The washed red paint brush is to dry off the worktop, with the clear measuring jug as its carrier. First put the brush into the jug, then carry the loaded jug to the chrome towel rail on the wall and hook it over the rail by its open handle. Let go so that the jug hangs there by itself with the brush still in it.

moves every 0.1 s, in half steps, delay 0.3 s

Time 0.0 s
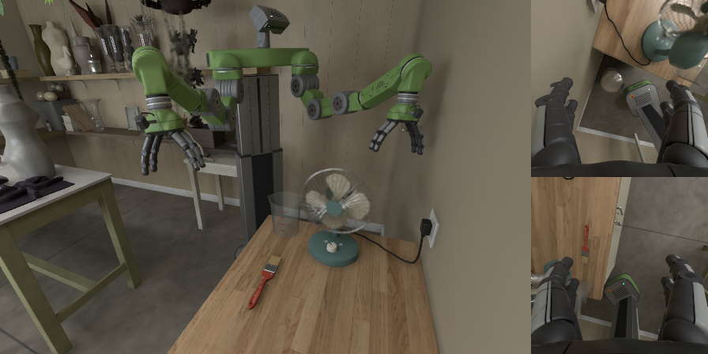C524 R435560408509598484402511518126t518426647i518574647m482574647r482426647e443528488 L608570457489599489401489503126t518574647i518426647m482426647r482574647e583540527

R501498504 L501498504
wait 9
R501502504 L499504506
R501516504e502518496 L499516506e500520497
R501532504e502534496 L499534506e502536496
R502546503e502548496 L501548504e502548496
R502550503e502550496 L502550503e502550496
R502548503e502548496 L501546504e502548496
R501544504e500546497 L499544506e500546497
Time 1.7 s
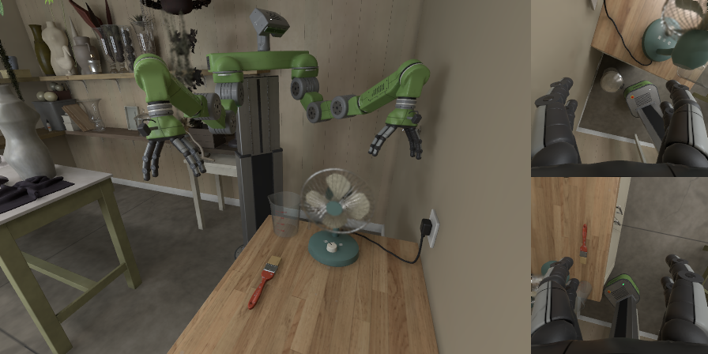C524 R435565408509598484402511518126t518426647i518574647m482574647r482426647e443532488 L608576457489599489401489503126t518574647i518426647m482426647r482574647e583544527

R501540504e502544496 L499540506e502544496
R501530504e501536494 L501532504e502536493
R501514504e501520494 L501516504e502520493
Re502506496 Le500506497
Re502502496 Le502502496
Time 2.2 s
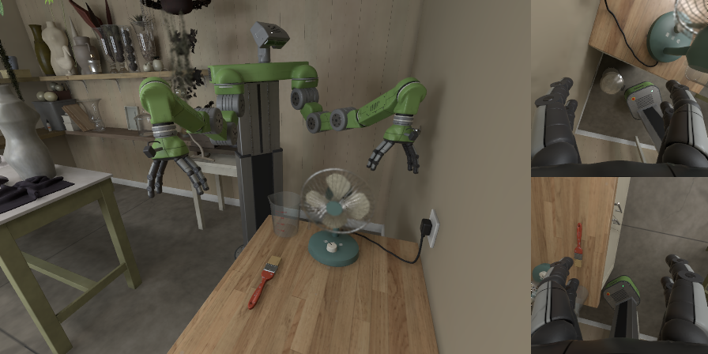C524 R435578408509598484402511518126t518426647i518574647m482574647r482426647e443545488 L608588457489599489401489503126t518574647i518426647m482426647r482574647e583557528

hold
hold
R519516496499502506500t500501500i500499500m500499500r500501500
R537536486498506511500t500507500i500494500m500494500r500506500
R555552477497508517500t500512500i500488500m500488500r500512500
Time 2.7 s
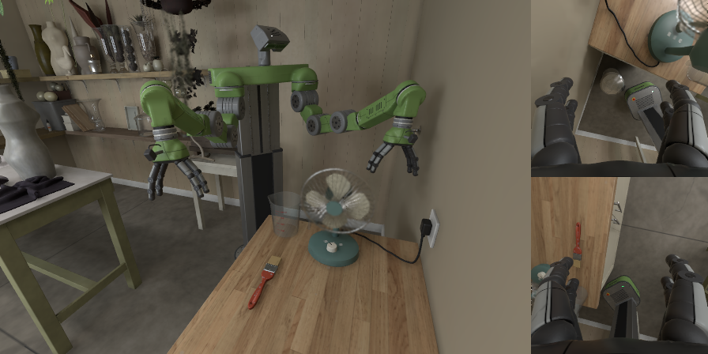C524 R435579408509598484402511518126t518426647i518574647m482574647r482426647e443548488 L608590457489599489401489503126t518574647i518426647m482426647r482574647e583559527

R564560473495510521500t500511500i500489500m500489500r500511500
R570568471491510521500t500509499i500489499m500489499r500511499
R572566470485508521500t500506500i500489500m500489500r500511500
R572566470484506519500t500505500i500489500m500489500r500511500
R570566471482506516500t500505500i500488500m500488500r500512500
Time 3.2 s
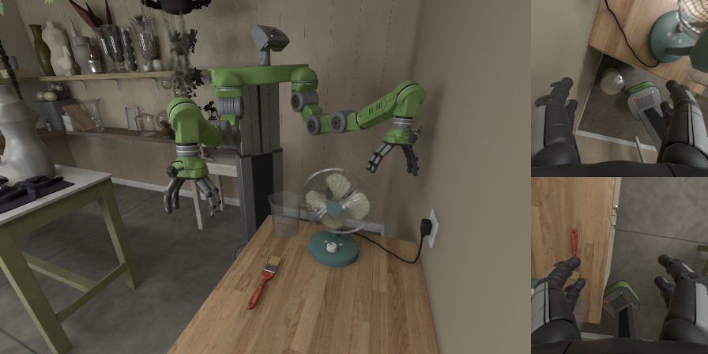C524 R447591402495598482403499524108t518438647i518562647m482562647r482438647e452556486 L608590457489599489401489503126t518574647i518426647m482426647r482574647e583559527

R569568472479506513500t500506500i500489498m500489498r500511498
R568572470477504509500t500508500i500489493m500489493r500511493
R563572471475502506500t500509500i500488487m500488487r500512487
R563576474474500504500t500509498i500488486m500488486r500512486
R558578475476498501500t500509494i500489490m500489490r500511490
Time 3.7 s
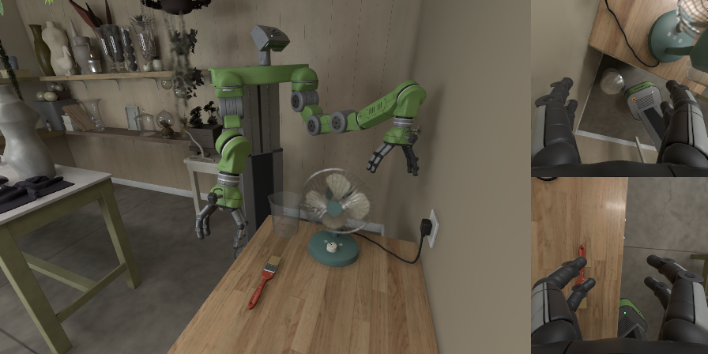C524 R465610392479593469406489531082t518447647i518545646m482545646r482455646e466572486 L608590457489599489401489503126t518574647i518426647m482426647r482574647e583559527

R555580477476498498500t500509491i500496495m500496495r500504495
R547576480476498495500t500510488i500497499m500497499r500503499
R540570483479496495500t500511489i500497500m500497500r500503500
R529552486484496495500t500509493
R521538492489498495500t500506499i500497499m500497499r500503499
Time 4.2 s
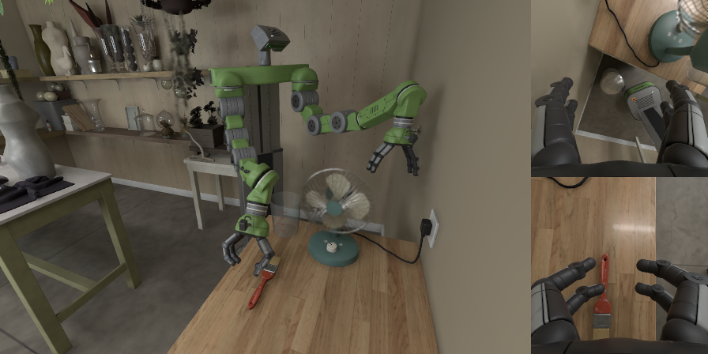C524 R481630384477584450406494533051t518462640i518529631m482529631r482471631e475585490 L608590457489599489401489503126t518574647i518426647m482426647r482574647e583559527

R510520497493498498500t500503502i500487495m500487495r500513495
Rt500497500i500499500m500499500r500501500
Rt500501498
hold
hold
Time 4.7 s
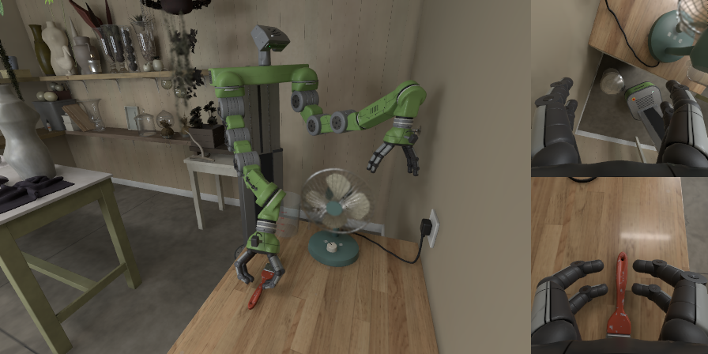C524 R487641381480579442405500532036t518473633i518525630m482525630r482475630e477591492 L608590457489599489401489503126t518574647i518426647m482426647r482574647e583559527

hold
R498496504
hold
hold
R498498504
hold
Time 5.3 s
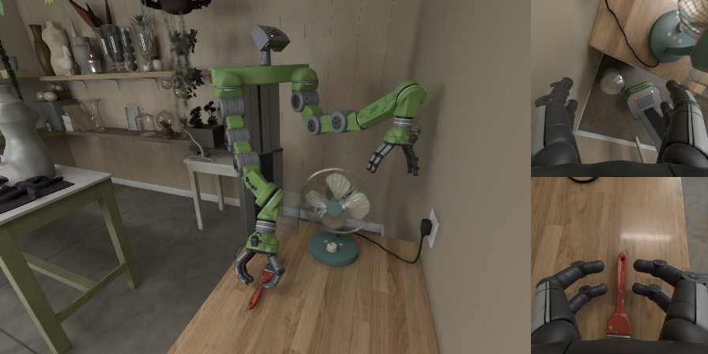C524 R487641381481579441405500531036t518474631i518526631m482526631r482474631e477591492 L608590457489599489401489503126t518574647i518426647m482426647r482574647e583559527

hold
R496510498500506500500t500502499i500498499m500498499r500502499
R492524493500512500500t500504499i500495498m500495498r500505498
R494528492500510500500t500501500i500499500m500499500r500501500
R495526494t500502500i500496499m500496499r500504499
R495524496500502500500t500503501i500497501m500497501r500503501
R494520499i500496501m500496501r500504501
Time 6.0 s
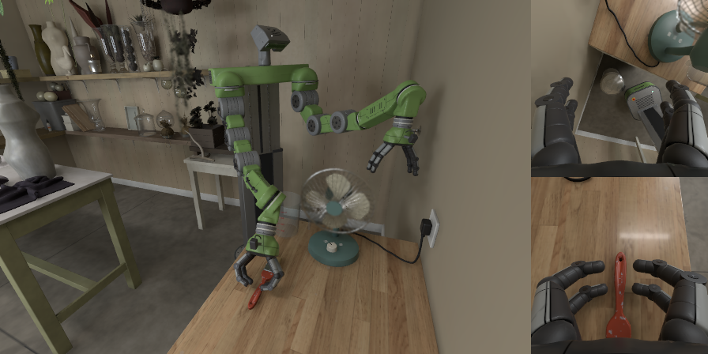C524 R486644380478579443407500536033t518475630i518524630m482524630r482476630e477590490 L608589457489599489401489503126t518574647i518426647m482426647r482574647e583559527

R497510502t500504500i500496501m500496501r500504501
Rt500504500i500495500m500496501r500504501
Ri500495500m500496501r500504501
Rt500503500i500495500m500496500r500505500
Rt500503500i500495500m500500501r500500501
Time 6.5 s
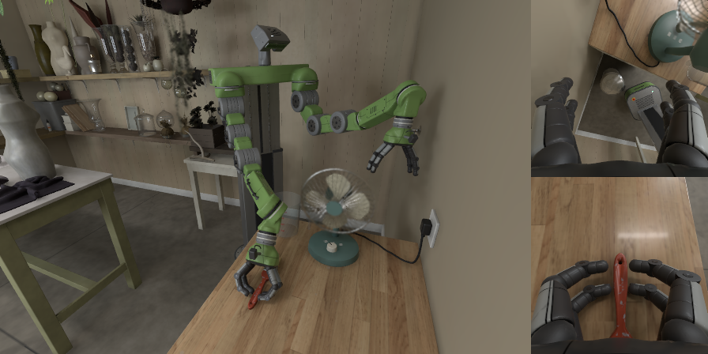C524 R485649378477579443407500538024t518479631i518519631m482519630r482481630e478586487 L608589457489599489401489503126t518574647i518426647m482426647r482574647e583559527

Rt500504500i500495500m500501500r500499500
Rt500504500i500495500
Rt500504500i500495500
Rt500504500i500495500
R498506507t500504500i500495500
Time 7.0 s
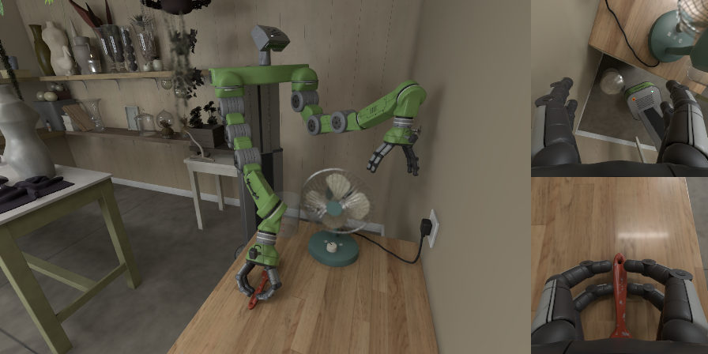C524 R486649378477579443407500538012t518484631i518512631m482517630r482483630e478586487 L608590457489599489401489503126t518574647i518426647m482426647r482574647e583559527

Rt500504500i500496500
Rt500503500
Rt500504500
hold
Rt500504499
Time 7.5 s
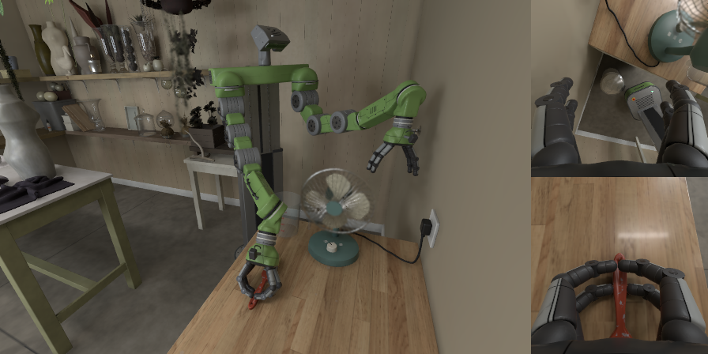C524 R485649378477579443407500538000t518490631i518506631m482517629r482483629e478585487 L608590457489599489401489503126t518574647i518426647m482426647r482574647e583559527

Rt500500498i500496498m500498500r500502500
R498504507t500500498i500495497
R499492508
R500478510
R500464510498500501500i500497498
R502458513494500502500
R504454519489500505500
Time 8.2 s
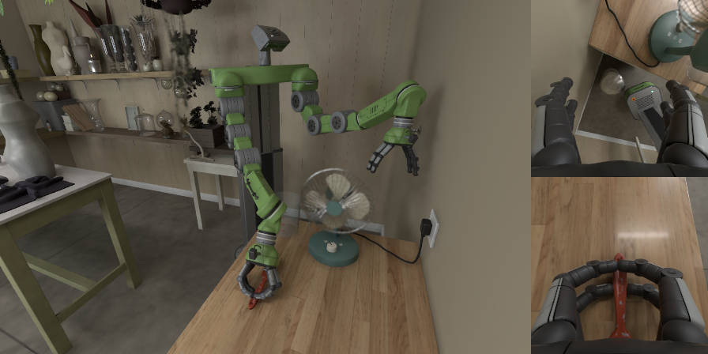C524 R485649378477579443407500538000t518492630i518504631m482517630r482483630e478586487 L608590457489599489401489503126t518574647i518426647m482426647r482574647e583559527

R507446527485500506500
R510442530480500507500
R512442531479500508500
R512442531480500510500
R512442531481498509500
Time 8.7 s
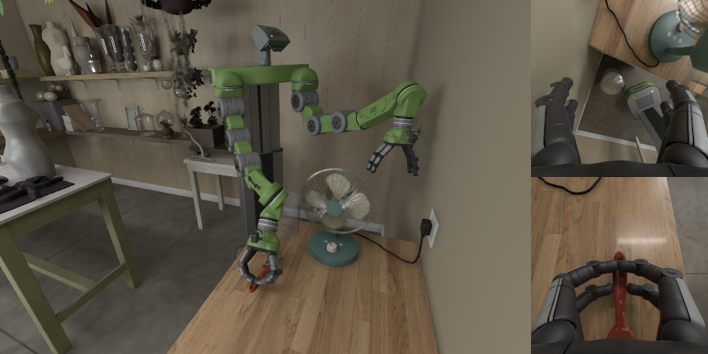C524 R487638382475574438407500538000t518491630i518504630m482517630r482483630e478593495 L608590457489599489401489503126t518574647i518426647m482426647r482574647e583559527

R511440529482494506500t500501499i500498498
R514436532482492506500
R514424537481488504500t500503498i500495497m500495498r500505498
R518414541480482503500t500505498i500493496m500494497r500507497
R519408543481478501500
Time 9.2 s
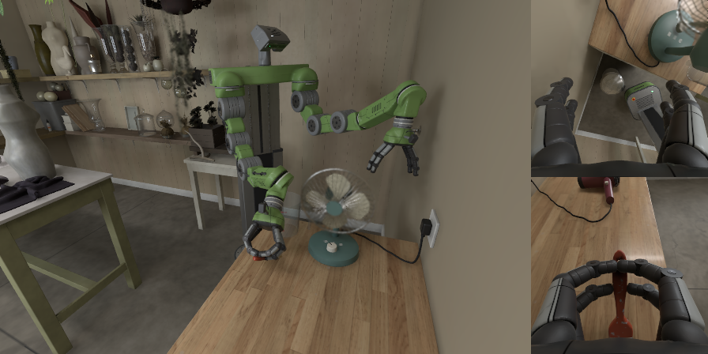C524 R490622389472560425406501535000t518491630i518504630m482517630r482483630e478602506 L608590457489599489401489503126t518574647i518426647m482426647r482574647e583559527

R519408543483474500500m500494497r500506497
R519406543483474500500
R519406543483474500500
R520406545483472500500
R521410546483472500500
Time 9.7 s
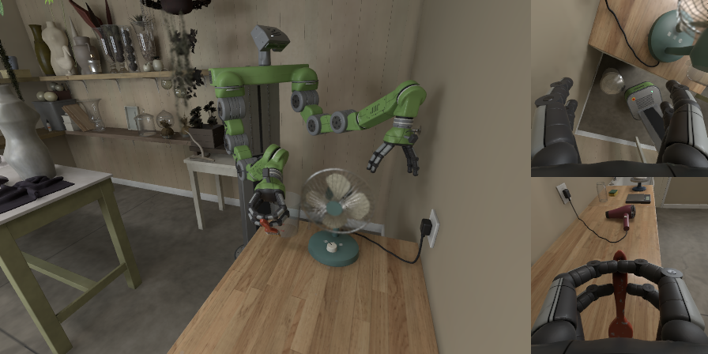C524 R495599399486545412402504518000t518492630i518504630m482516630r482484630e476607517 L608590457489599489401489503126t518574647i518426647m482426647r482574647e583559527

R525416554483472500500
R532428564483474500500
R540444575483474500500
R544462584484474499500
R547482587487478499500
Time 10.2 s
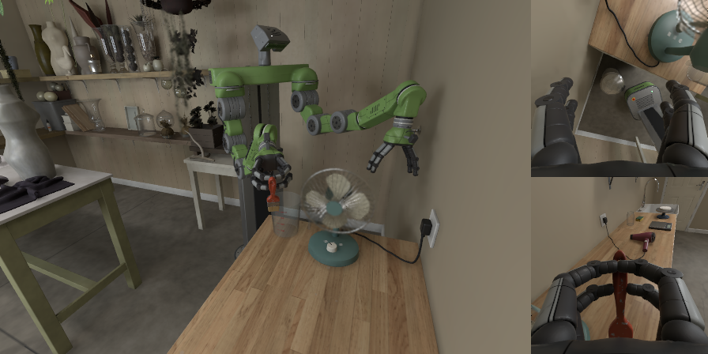C524 R502575412509531405400504492000t518492630i518504630m482516630r482484630e473608523 L608590457489599489401489503126t518574647i518426647m482426647r482574647e583559527

R548496589487480499500
R546504583490484500500
R540506572492486499500
R531504556493488500500
R522504541496490501500
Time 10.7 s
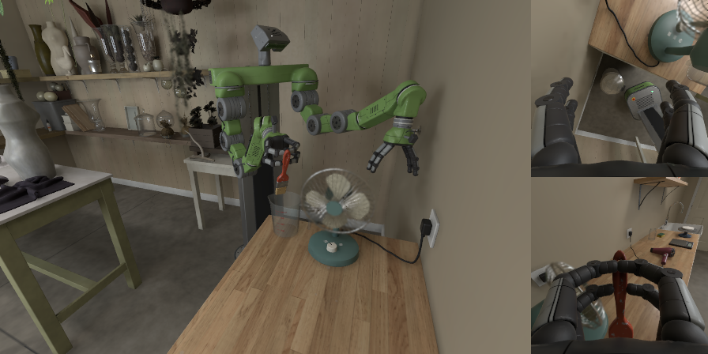C524 R514566434528517406404502472000t518492630i518504630m482516630r482484630e470613537 L608590457489599489401489503126t518574647i518426647m482426647r482574647e583559527

R512504523
R504500509499498498500
hold
hold
R495522504
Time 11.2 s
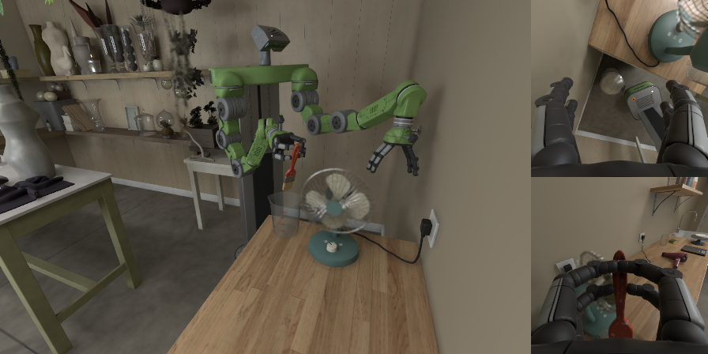C524 R522567447537513408407500463000t518492630i518504630m482516630r482484630e466616546 L608590457489599489401489503126t518574647i518426647m482426647r482574647e583559527

R495546506501500502500
R494564509504500502500
R494574509
R495580506503500500500
R496578505504500502500
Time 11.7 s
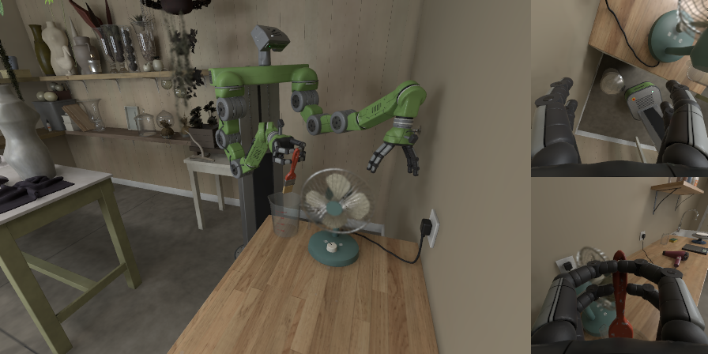C524 R522572447537513408407500463000t518492630i518504630m482516630r482484630e464617549 L609590457489599489401489503126t518574647i518426647m482426647r482574647e583559527

R498574501505500504500
R500570497507500502500
R500560497
R499550498503500500500
R500538500
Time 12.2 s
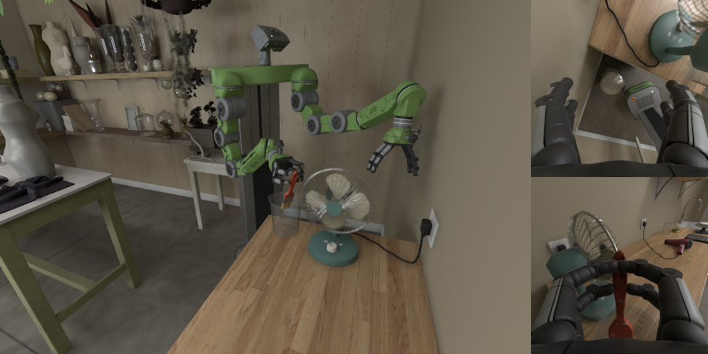C524 R521592449537517408407499463000t518492630i518504630m482516630r482484630e457621558 L608590457489599489401489503126t518574647i518426647m482426647r482574647e583559527

R500530500503500500500
R498526501
R498522501t500503498
R500514503t500498499i500501499m500498499r500501499
Rt500488500i500514500m500506500r500493500
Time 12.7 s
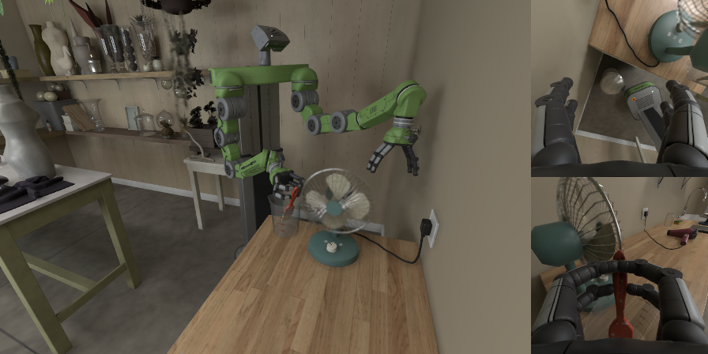C524 R521606448536520409407500463000t518492630i518504630m482516630r482484630e454623561 L608590457489599489401489503126t518574647i518426647m482426647r482574647e583559527

Rt500481501i500523501m500511501r500488501
Rt500482503i500522502m500512501r500488501
Rt500489502i500514501m500508501r500492501
Rm500503500r500497500
Rt500499500
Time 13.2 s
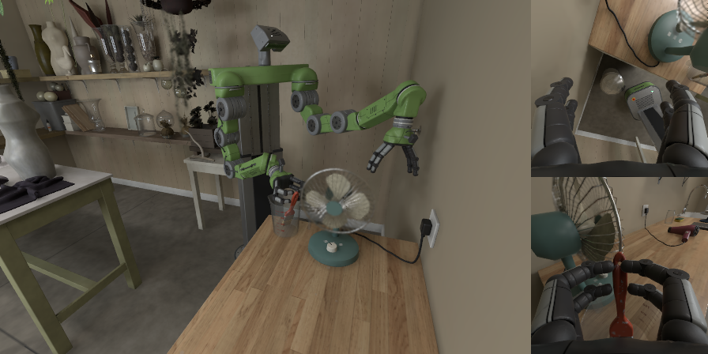C524 R521609448536520409407500463016t518482630i518514630m482521630r482479630e454623562 L608590457489599489401489503126t518574647i518426647m482426647r482574647e583559527

Rt500500499
hold
Rt500501499
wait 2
R494478509 L485496511494504495500
R487456517 L473494520487508489500
R475446511 L459492532481514484500
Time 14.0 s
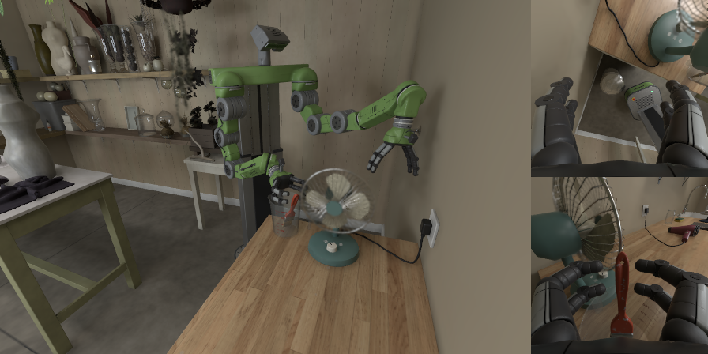C524 R521609448536521409407500463040t518472631i518528631m482528630r482472631e454623562 L608590457489599489401489503126t518574647i518426647m482426647r482574647e583559527

R465442496 L450490539479516481500
R446444477500502500500e519498481 L445492540477518479500
R426454463501508502500 L444494539476520478500
R413470455503514500500 L443494537476520478500
R407484454504518499500 L440492536479520478500
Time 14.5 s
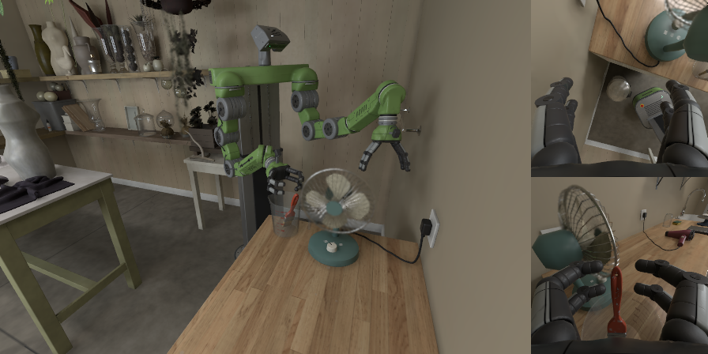C524 R517598449536520409407500463040t518472631i518528631m482528630r482472631e454621561 L601588463498597476401501512126t518574647i518426647m482426647r482574647e575570536

R404494456504520499500 L436494537479520478500e450550554
R402500458506522501500e503498488 L430494539481520477500e453550554
R403502459506522501500e502492489 L423496537482522476500e454550549
R402500460506522501500 L419496535485524476500
R400502462506522501500 L414500531488524477500
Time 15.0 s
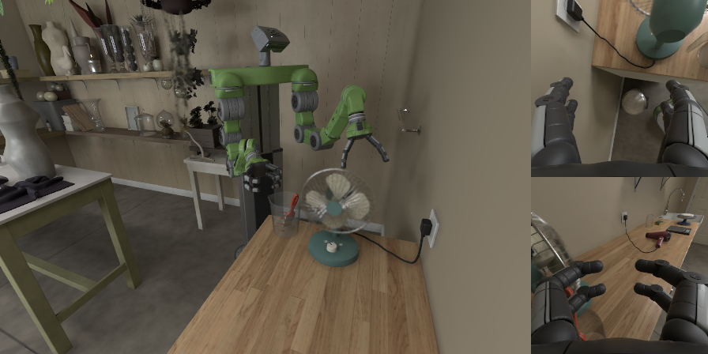C524 R497591438527523407404501472040t518472631i518528631m482528630r482472631e458621556 L588587471511590457406523525126t518574647i518426647m482426647r482574647e563587551

R399502467506524501500 L407500526489526475500
R400502474506524501500 L403504519497528475500
R397500481504524499500e495502469 L399506514504528475500
R395500488504524499500e493502473 L403508506509526476500
R394502494506524501500e488500474 L410510499513526478500
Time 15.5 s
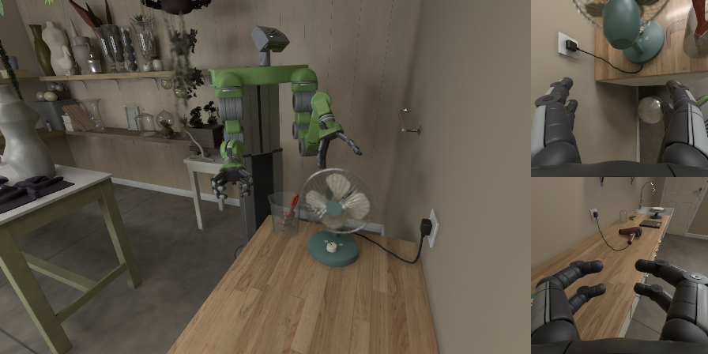C524 R467592426508528404400502492040t518472631i518528631m482528630r482472631e458618549 L564586480519577439423550539126t518574647i518426647m482426647r482574647e550599563

R396500500506524501500 L418512493519524479500
R396502504506524501500 L426514490523522481500
R395500510506524501500 L433514487523522481500
R398498513506524501500 L439516485523522481500
R408500513506522501500 L444516481526520481500
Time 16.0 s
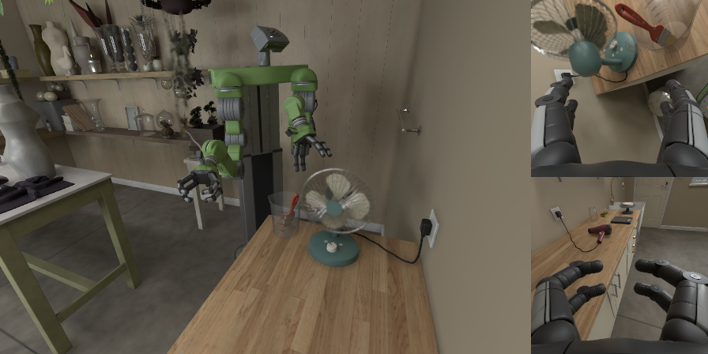C524 R439593423488532406401502513040t518472631i518528631m482528630r482472631e455618543 L539588480522578442448560561126t518574647i518426647m482426647r482574647e540597566

R418498510504518502500 L447516479526518481500
R439498508503514500500 L452516478526518481500
R458498506503510500500 L455518479526518481500
R479498505501506502500 L459518478527518483500
L461518477527518483500
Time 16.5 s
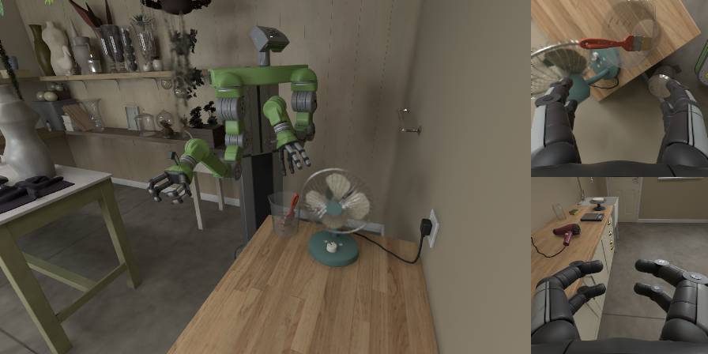C524 R414593425472536411405501531040t518472631i518528631m482528630r482472631e451617538 L525593476528585456469551580126t518574647i518426647m482426647r482574647e532586558

Re500502500 L461518477527518483500e464450457
L462520476527516483500
L464520474527516483500
L465520476525518484500
L469518478524516485500
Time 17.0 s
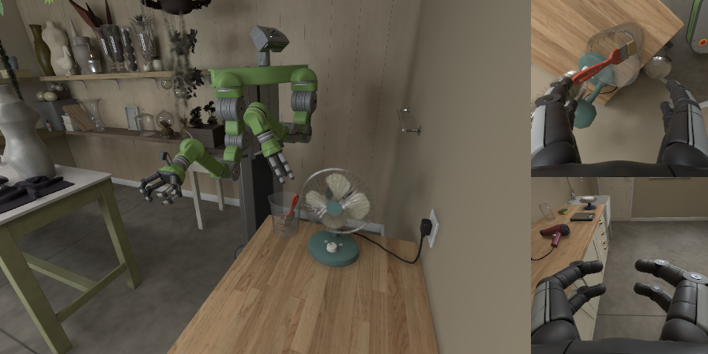C524 R406593425466537414407499536040t518472631i518528631m482528630r482472631e450616537 L512598469539589475493530595126t518574647i518426647m482426647r482574647e522573547

L473516480521514487500
L479512485516510491500e472482466
Re498500497 L487508492511508495500
L495504496
hold
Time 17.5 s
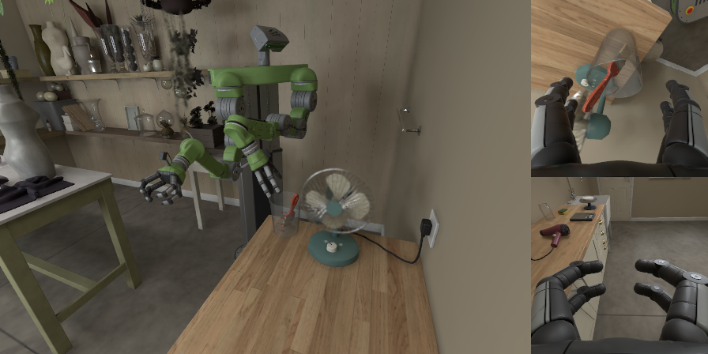C524 R406593425466537414407499536040t518472631i518528631m482528630r482472631e450616537 L503603462551586491509505599126t518574647i518426647m482426647r482574647e512561534

hold
hold
hold
R500498503
L502498506
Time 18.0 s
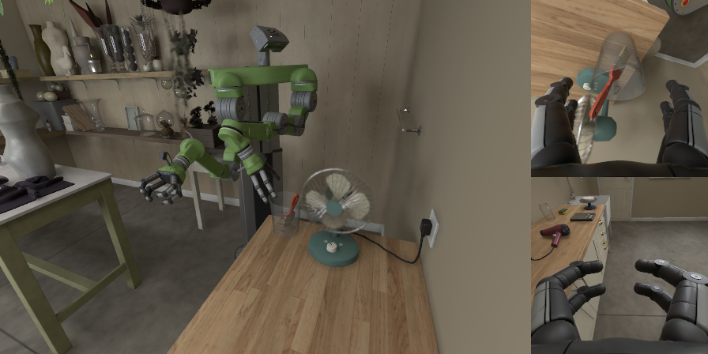C524 R406593425466537414407499536040t518472631i518528631m482528630r482472631e450616537 L501605461552585493513500599126t518574647i518426647m482426647r482574647e509559530

hold
hold
hold
hold
L516516498
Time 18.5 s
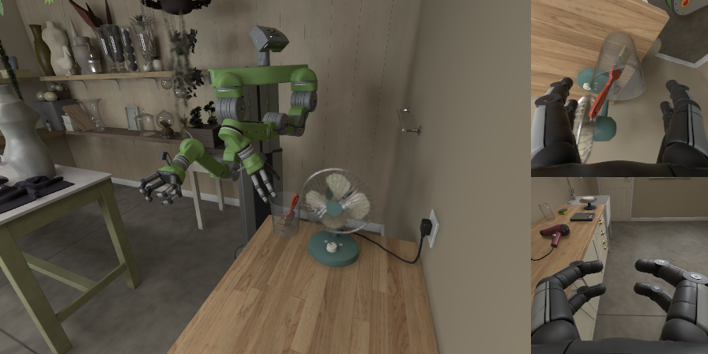C524 R406593425466537414407499536040t518472631i518528631m482528630r482472631e449616537 L501605461552585493513500599126t518574647i518426647m482426647r482574647e509560531

L531536495499498498500
L540550493
L541554495500498500500
L536552498
L530544500t500497500i500503500m500503500r500497500
L526536501t500495500i500505500m500505500r500495500
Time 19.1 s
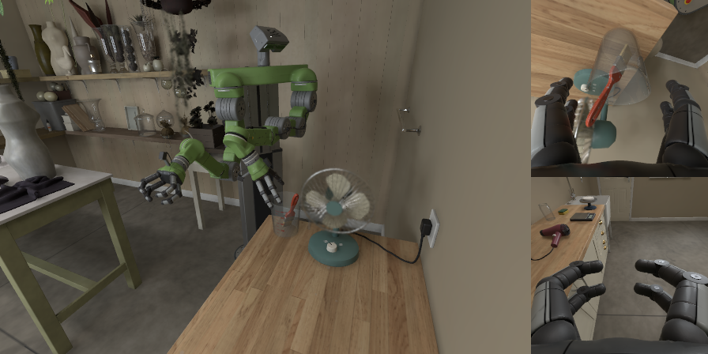C524 R406593425466537414407499536040t518472631i518528631m482528630r482472631e449616537 L506611460553585493512500599126t518574647i518426647m482426647r482574647e512566530

L521530502t500495500i500505500m500505500r500495500
L512516503t500496500i500504500m500504500r500496500
L505504504t500497500i500504500m500499500r500501500
Lt500497500i500504500r500501500
Lt500497500i500504500r500501500
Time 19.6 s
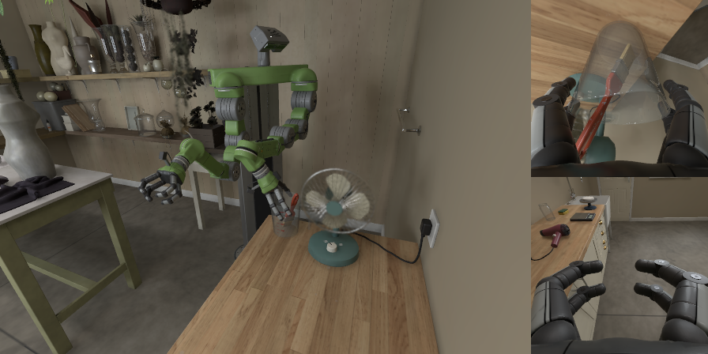C524 R406593426466537414407499536040t518472631i518528631m482528630r482472631e449616537 L514623459553585494511500599123t518569647i518431647m482430646r482570647e516576531

Lt500497500i500504500m500501501
Li500504500
Lt500498500i500504500
Li500499500
hold
Lt500498500
hold
Lt500502500i500501500m500502501r500498501
Lt500489502i500521502m500523505r500477504
Lt500474502i500542500m500545505r500456504
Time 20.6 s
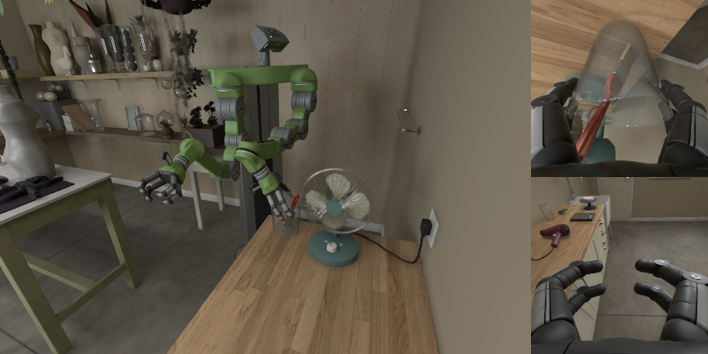C524 R406593426466537414407499536040t518472631i518528631m482528630r482472631e450616537 L514624459553585494511500599110t518562647i518436647m482427646r482571646e516576531

Lt500463499i500556493m500560500r500441498
Lt500463499i500555493m500554500r500447499
Li500555492m500549500
Lm500547501r500451499
L502498503
L498484504m500546501
L495466506
L490452507
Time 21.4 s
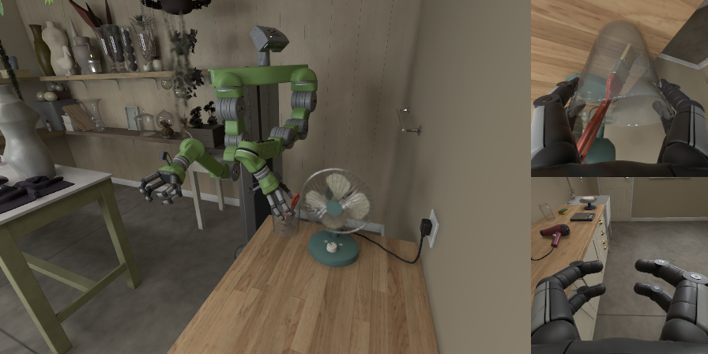C524 R406593426466537414407499536040t518472631i518528631m482528630r482472631e450616537 L514624459553585494511500599103t519560648i518441647m482439647r482561647e516576531

L491450509
L491452509
L492460506500498500500
L495476504
hold
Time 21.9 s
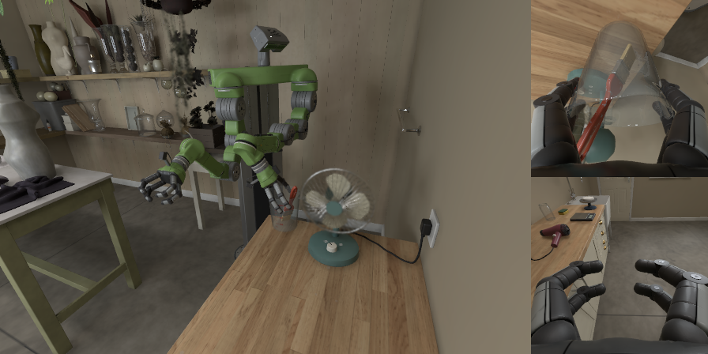C524 R406593425466537414407499536040t518472631i518528631m482528630r482472631e449616537 L512616459553585494511500599103t519560648i518441647m482439647r482561647e515571531

L502496503
hold
L505496506
L522496516499500498500
L543492528
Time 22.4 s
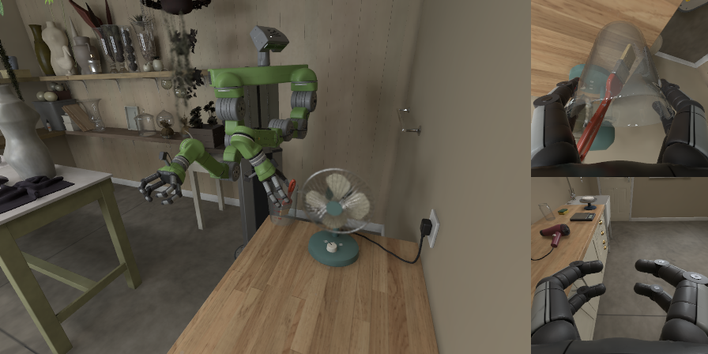C524 R406593425466537414407499536040t518472631i518528631m482528630r482472631e449616537 L511611460553585494511500599103t519560648i518441647m482439647r482561647e515567531

Re499502498 L568490542498500497500e541518547
Re499504498 L586486553494500495500e552522561
Re498504497 L595486559495500494500e554524567
L596486561495500494500e553522565
L597488558497498492500e550526562
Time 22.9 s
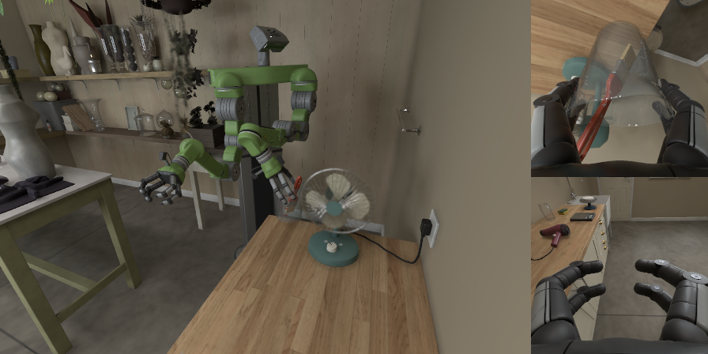C524 R406594425466537414407500536040t518472631i518528631m482528630r482472631e449617537 L519609464553584493511501599103t519560648i518441647m482439647r482561647e520570537

Re500494500 L597488558497498492500e547538557
Re501492502 L597486558497498492500e543546555
Re501492502 L597484558497498492500e541546552
L597488558498498494500
L599486557498498494500
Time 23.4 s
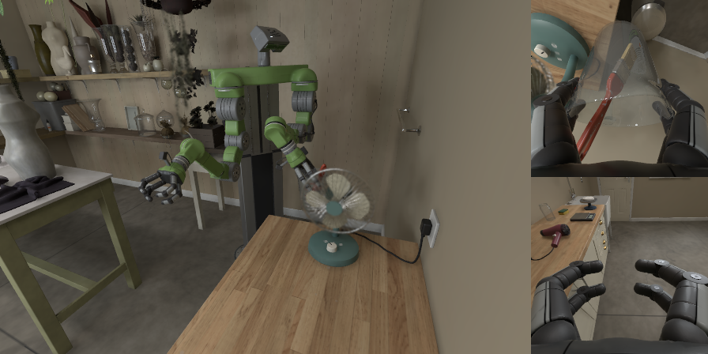C524 R406593426466537414407499536040t518472631i518528631m482528630r482472631e449617537 L545606479557581488512506599103t519560648i518441647m482439647r482561647e535579556

L599484557497498492500
L598486560t499464498i501556492m501546501r501450499
L600486558500498493500
L599486557500500493500
L599486557500500493500
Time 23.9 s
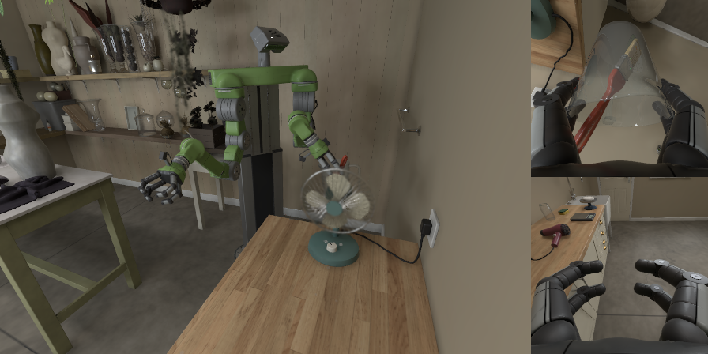C524 R406593426466537414407499536040t518472631i518528631m482528630r482472631e450616537 L570603494561578485512509599103t519560648i518441647m482439647r482561647e545589571

L599484557500498493500
L599484557502498493500
L599484554i501555492m501546501r501450499
L599484554502498493500i501555492m501546501r501450499
L596482554i501555492m501546501r501450499
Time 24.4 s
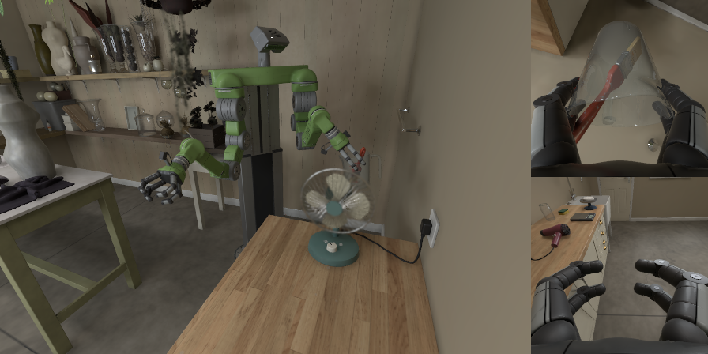C524 R406593426466537414407499536040t518472631i518528631m482528630r482472631e450616537 L596599508564575484513510599103t519560648i518441647m482439647r482561647e550596582

L588484549501500494500i501556492m501546501r501450499
L577486545501500494500i501556492m501546501r501450499
L560488535502500496500i501555492m501546501r501450499
L541490525502500496500i501555492m501546501r501450499
L521496515i501555492m502546501r501450499
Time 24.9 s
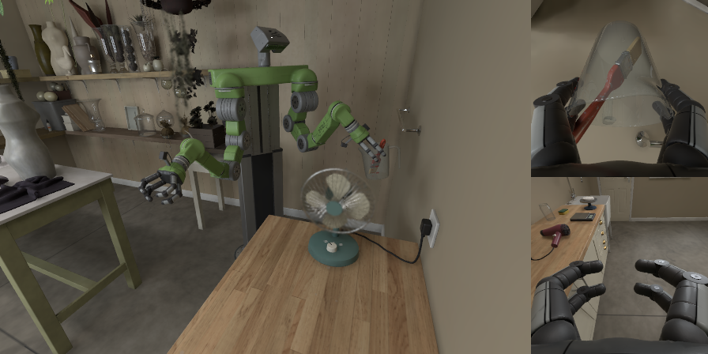C524 R406593426466537414407499536040t518472631i518528631m482528630r482472631e450616537 L620595521567573485513508599103t519560648i518441647m482439647r482561647e554599584

Li501555492m502546501r502450499e511520482
Li501556492m502546501r502450499e513518483
Li501555492m502546501r502450499
L501498502i502555492m502546501r502450499
Li502555492m502546501r502450499
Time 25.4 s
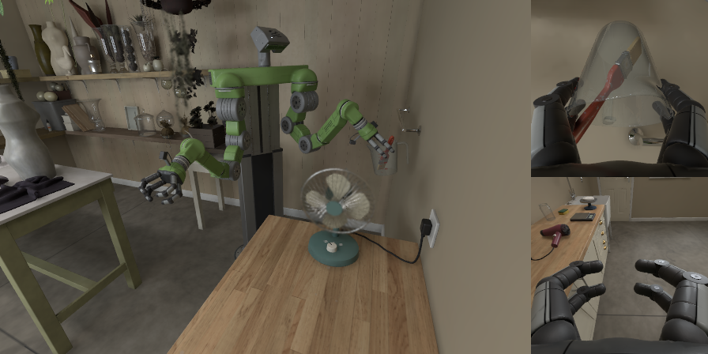C524 R406593426466537414407499536040t518472631i518528631m482528630r482472631e450616537 L631594527568572486514506599103t519560648i518441647m482439647r482561647e556601583

L498494504i502555492m502546501r502450499
L494476512498498497500i502555492m502546501r502450499
L488452521497498492500i502555492m502546501r502450499
L484428532496500491500i502555492m502546501r502450499
Re500498500 L481414539495500489500i502555492m502546501r502450499e502486493
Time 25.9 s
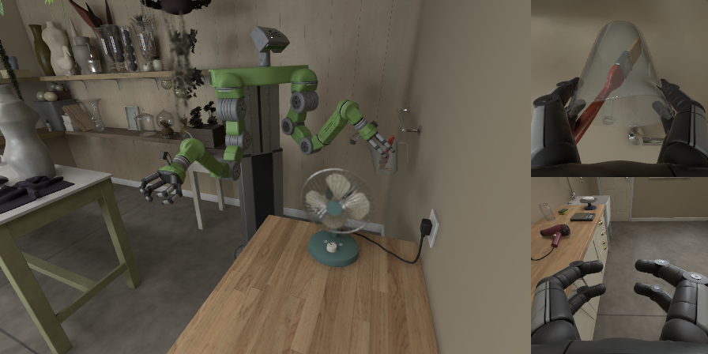C524 R406593426466537414407499536040t518472631i518528631m482528630r482472631e450616537 L631593527569572486514506599103t519560648i518441647m482439647r482561647e557602582

Re500496500 L481406546495500486500i502555492m502546501r502450499e510490483
L485408551494498485500i502555492m502546501r502450499e509486486
L496418565493498488500i502555492m502546501r502450499e504482502
L506436580495500489500i502555492m502546501r502450499e501482519
L518458593497500492500i502555492m502546501r502450499e503494528
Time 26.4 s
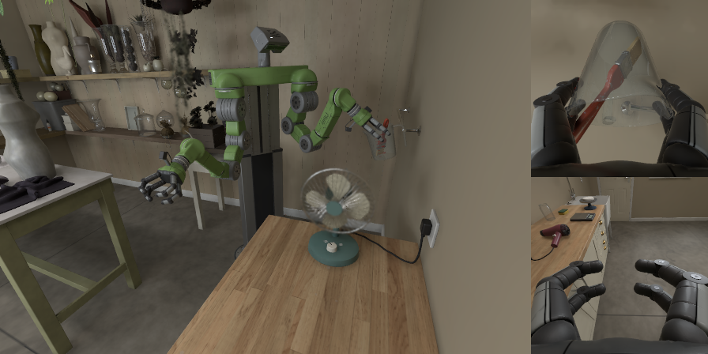C524 R406593426466537414407499536040t518472631i518528631m482528630r482472631e450616537 L627575535575564484514509599103t519560648i518441647m482439647r482561647e557598581

Re499500498 L529476600498498494500i502556492m502546501r502449499e512508526
L531490594498498494500i502555492m502546501r502449499
L530496582i502555492m502546501r502449499
L524498564500498497500i502555492m502546501r502449499
L517498547500498497500i502555492m502546501r502449499
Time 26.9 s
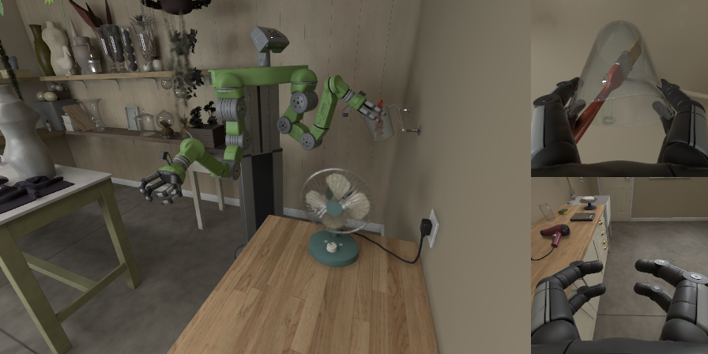C524 R406593426466537414407499536040t518472631i518528631m482528630r482472631e450616538 L630560556580556481515512598103t519560648i518441647m482439647r482561647e559596586

L507500527i502556492m502546501r502449499
Li502555492m502546501r502449499
Li502555492m502546501r502449499
Li502555492m502546501r502449499
Li502556492m502546501r502449499
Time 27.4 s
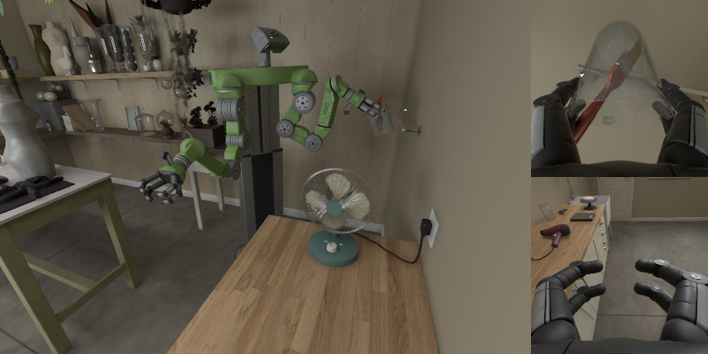C524 R406593426466537414407499536040t518472631i518528631m482528630r482472631e450615538 L636560571582554481515512598103t519560648i518441647m482439647r482561647e563599590

Li502556492m502546501r502449499
L509502499i502555492m502546501r502449499
L523508491498500497500i502555492m502546501r502449499
L531522488498500494500i502555492m502546501r502449499
L531534488498500494500i502556492m502546501r502449499
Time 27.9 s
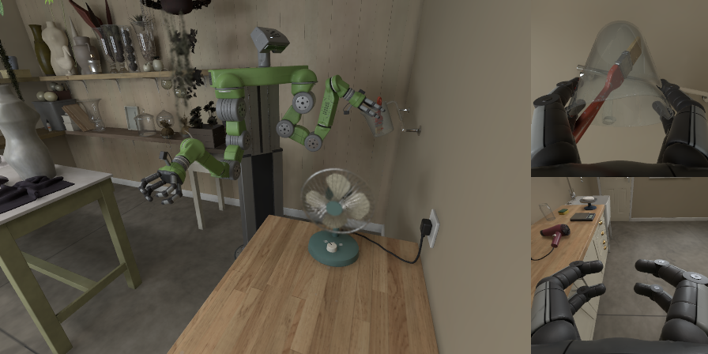C524 R406593426466537414407499536040t518472631i518528631m482528630r482472631e450615538 L636560571582554481515512598103t519560648i518441647m482439647r482561647e563599590

L527546490498500494500i502556492m502546501r502449499
L524554492498500494500i502555492m503546501r502449499
L521558492497500492500i502555492m503546501r502449499
L521558492496500491500i502555492m503546501r503449499
L520554493496500491500t498464498i502556492m503546501r503449499
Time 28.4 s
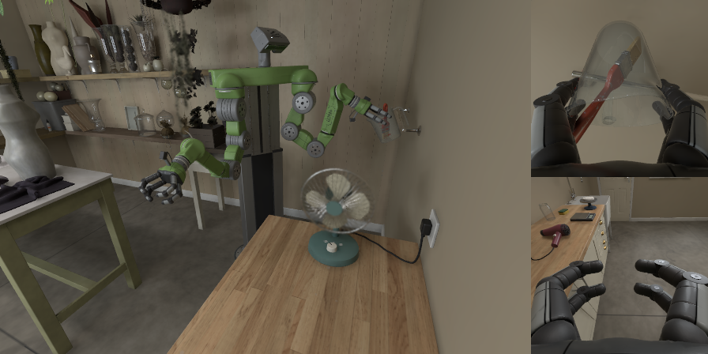C524 R406593425466537414407499536040t518472631i518528631m482528630r482472631e450615538 L644569567584550481515513598103t519560648i518441647m482439647r482561647e566608588

L516546495497500492500i502556492m503546501r503449499e453530517
L512536496497500492500i502555492m503546501r503449499
L506526498496500495500i502555492m503546501r503449499
L503520500496500495500i502555492m503545501r503449499
L504518502498500494500i502555492m503545501r503449499
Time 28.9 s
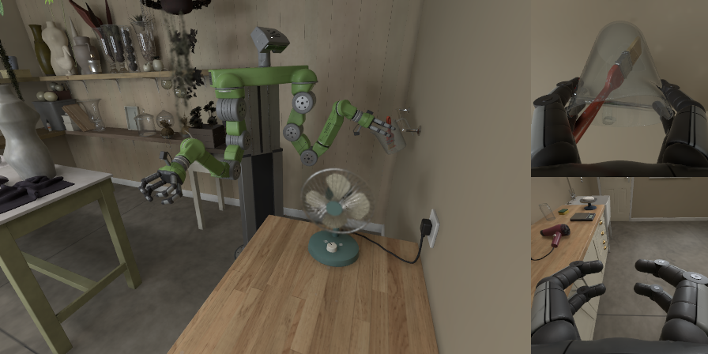C524 R406593426466537414407499536040t518472631i518528631m482528630r482472631e450615538 L650583565588543479516514598103t518560648i518441647m482439647r482561647e558621591

L504514502498500494500i502555492m503546501r503449499
L501506502i502555492m503546501r503449499
Li502555492m503546501r503449499
Li502555492m503545501r503449499
Li502555492m503545501r503449499
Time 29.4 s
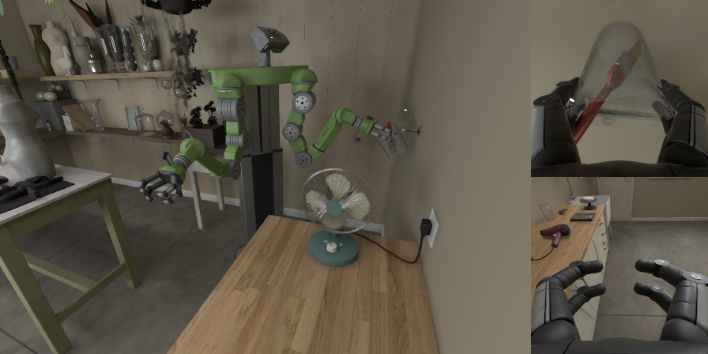C524 R406593426466537414407499536040t518472631i518528631m482528630r482472631e450615538 L651588564590539478517516597103t518560648i518441647m482439647r482561647e551624593

Li502555492m503545501r503449499
Li502555492m503546501r503449499
L497498502i502555492m503546501r503449499
Li502555492m503545501r503449499
Li502555492m503545501r503449499
Li502555492m503545501r503449499
Li502555492m503545501r503449499
Lt499474501i502543497m502534503r502461502
Lt500491501i501515502m501512503r501487503
Lt500501500i500499500m500500501r500500501
Lt500501500i500499500m500500501r500501501
Lt500502500i500499500m500501501r500500501
Lt500502500i500498500m500501501r500499501
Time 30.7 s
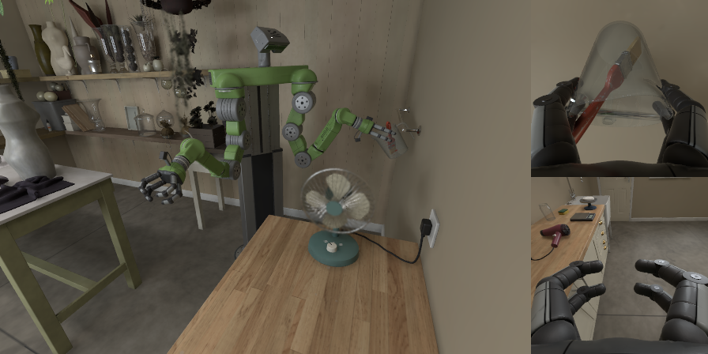C524 R406593426466537414407499536040t518472631i518528631m482528630r482472631e450615538 L651588564590539478517516597104t518560648i518440647m482437647r482562647e550624594

Lt500506500i500495500m500498501r500501501
Lt500512499i500489500m500494501r500506501
Lt500509499m500494500r500507500
Lm500495500r500506500
Lm500499500r500501500
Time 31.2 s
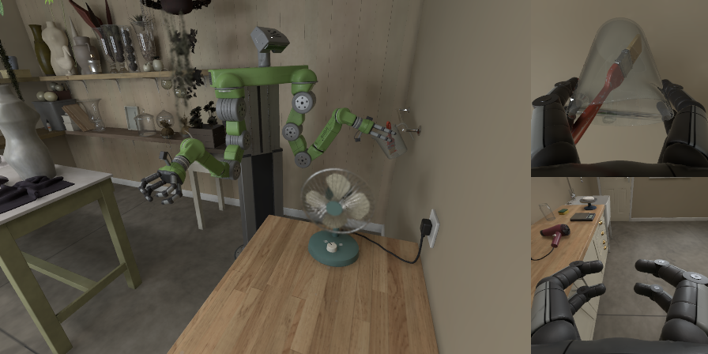C524 R406593426466537414407499536040t518472631i518528631m482528630r482472631e450615538 L651588564590539478517516597113t519565647i518436647m482431647r482568646e550624593

hold
L497498502m500502500r500498500
L486490505r500499500e488492504
Re498506494 L473480510e477482509
Re498512494 L464472512e474478509
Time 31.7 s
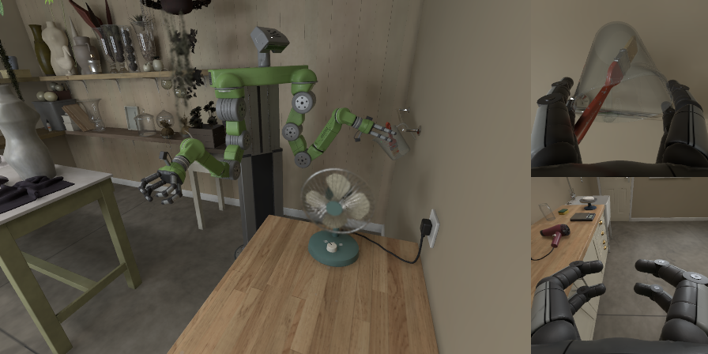C524 R406593426466537414407499536040t518472631i518528631m482528630r482472631e450615538 L651588564590538478517516597126t519574646i518426647m482425647r482575647e550624594

L463468510
L467460509500500503500i500500499
L473454510501500504500
L477438509503500508500
L479424508503500510500i500499500
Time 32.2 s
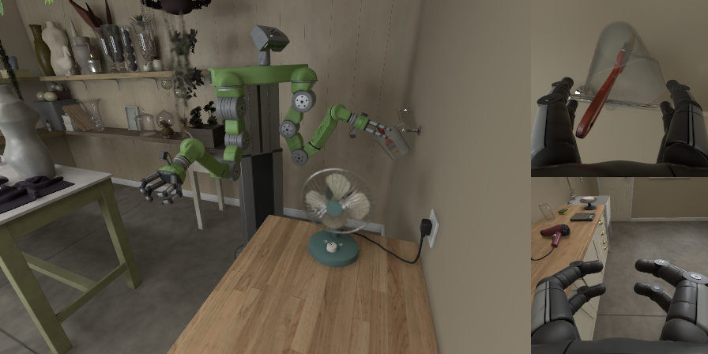C524 R406593426466537414407499536040t518472631i518528631m482528630r482472631e449616537 L644582566590538478517516597126t519574646i518426647m482426647r482574647e546621595

L480422507500500510500
L480430507500500507500
L485446506502500506500
L489460505501500504500
Re500502500 L495478504e496474501
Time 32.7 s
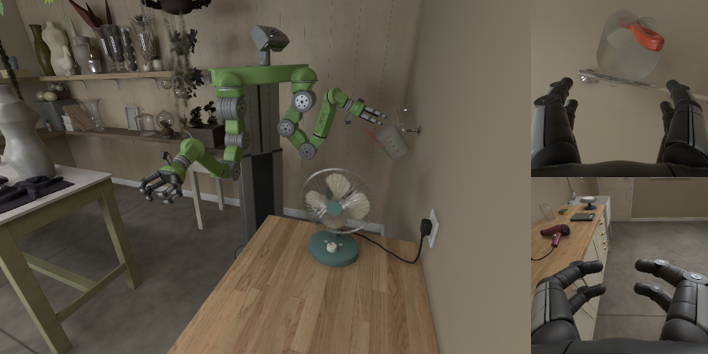C524 R406593426466537414407499536040t518472631i518528631m482528630r482472631e449616537 L637566568587545479516516598126t519574646i518426646m482426647r482574647e557609591

hold
hold
L500500503
hold
hold
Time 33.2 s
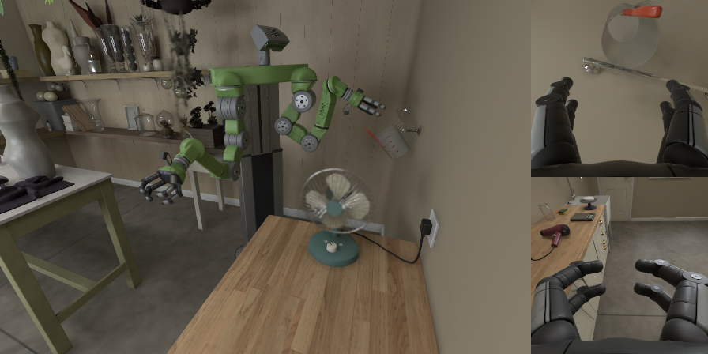C524 R406593426466537414407499536040t518472631i518528631m482528630r482472631e449617537 L635557568585548479515515598126t519574646i518426647m482426647r482574647e559600590

hold
hold
hold
hold
hold
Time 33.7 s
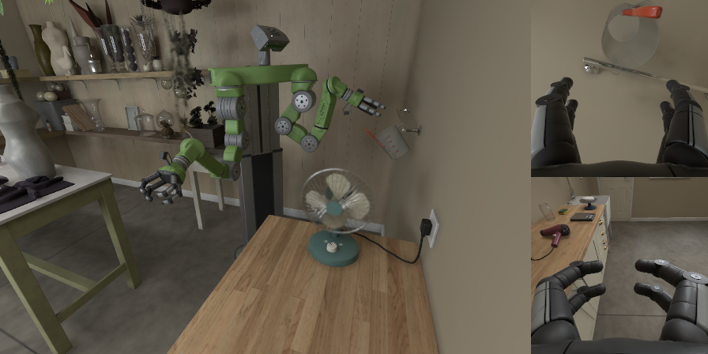C524 R406593426466537414407499536040t518472631i518528631m482528630r482472631e449617537 L635557568585548479515515598126t519574646i518426647m482426647r482574647e559600590

hold
hold
hold
hold
hold
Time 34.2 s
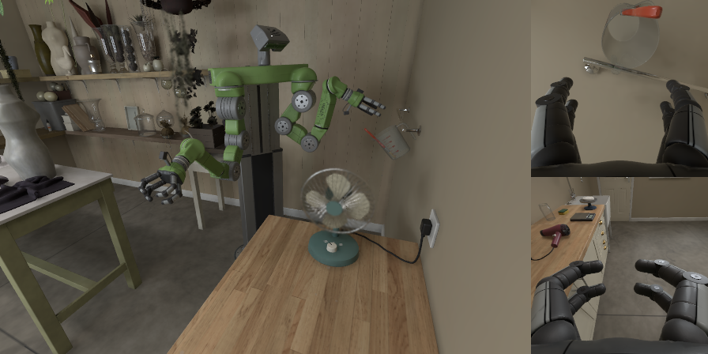C524 R406593426466537414407499536040t518472631i518528631m482528630r482472631e449616537 L635557568585548479515515598126t519574646i518426647m482426647r482574647e559600590

done
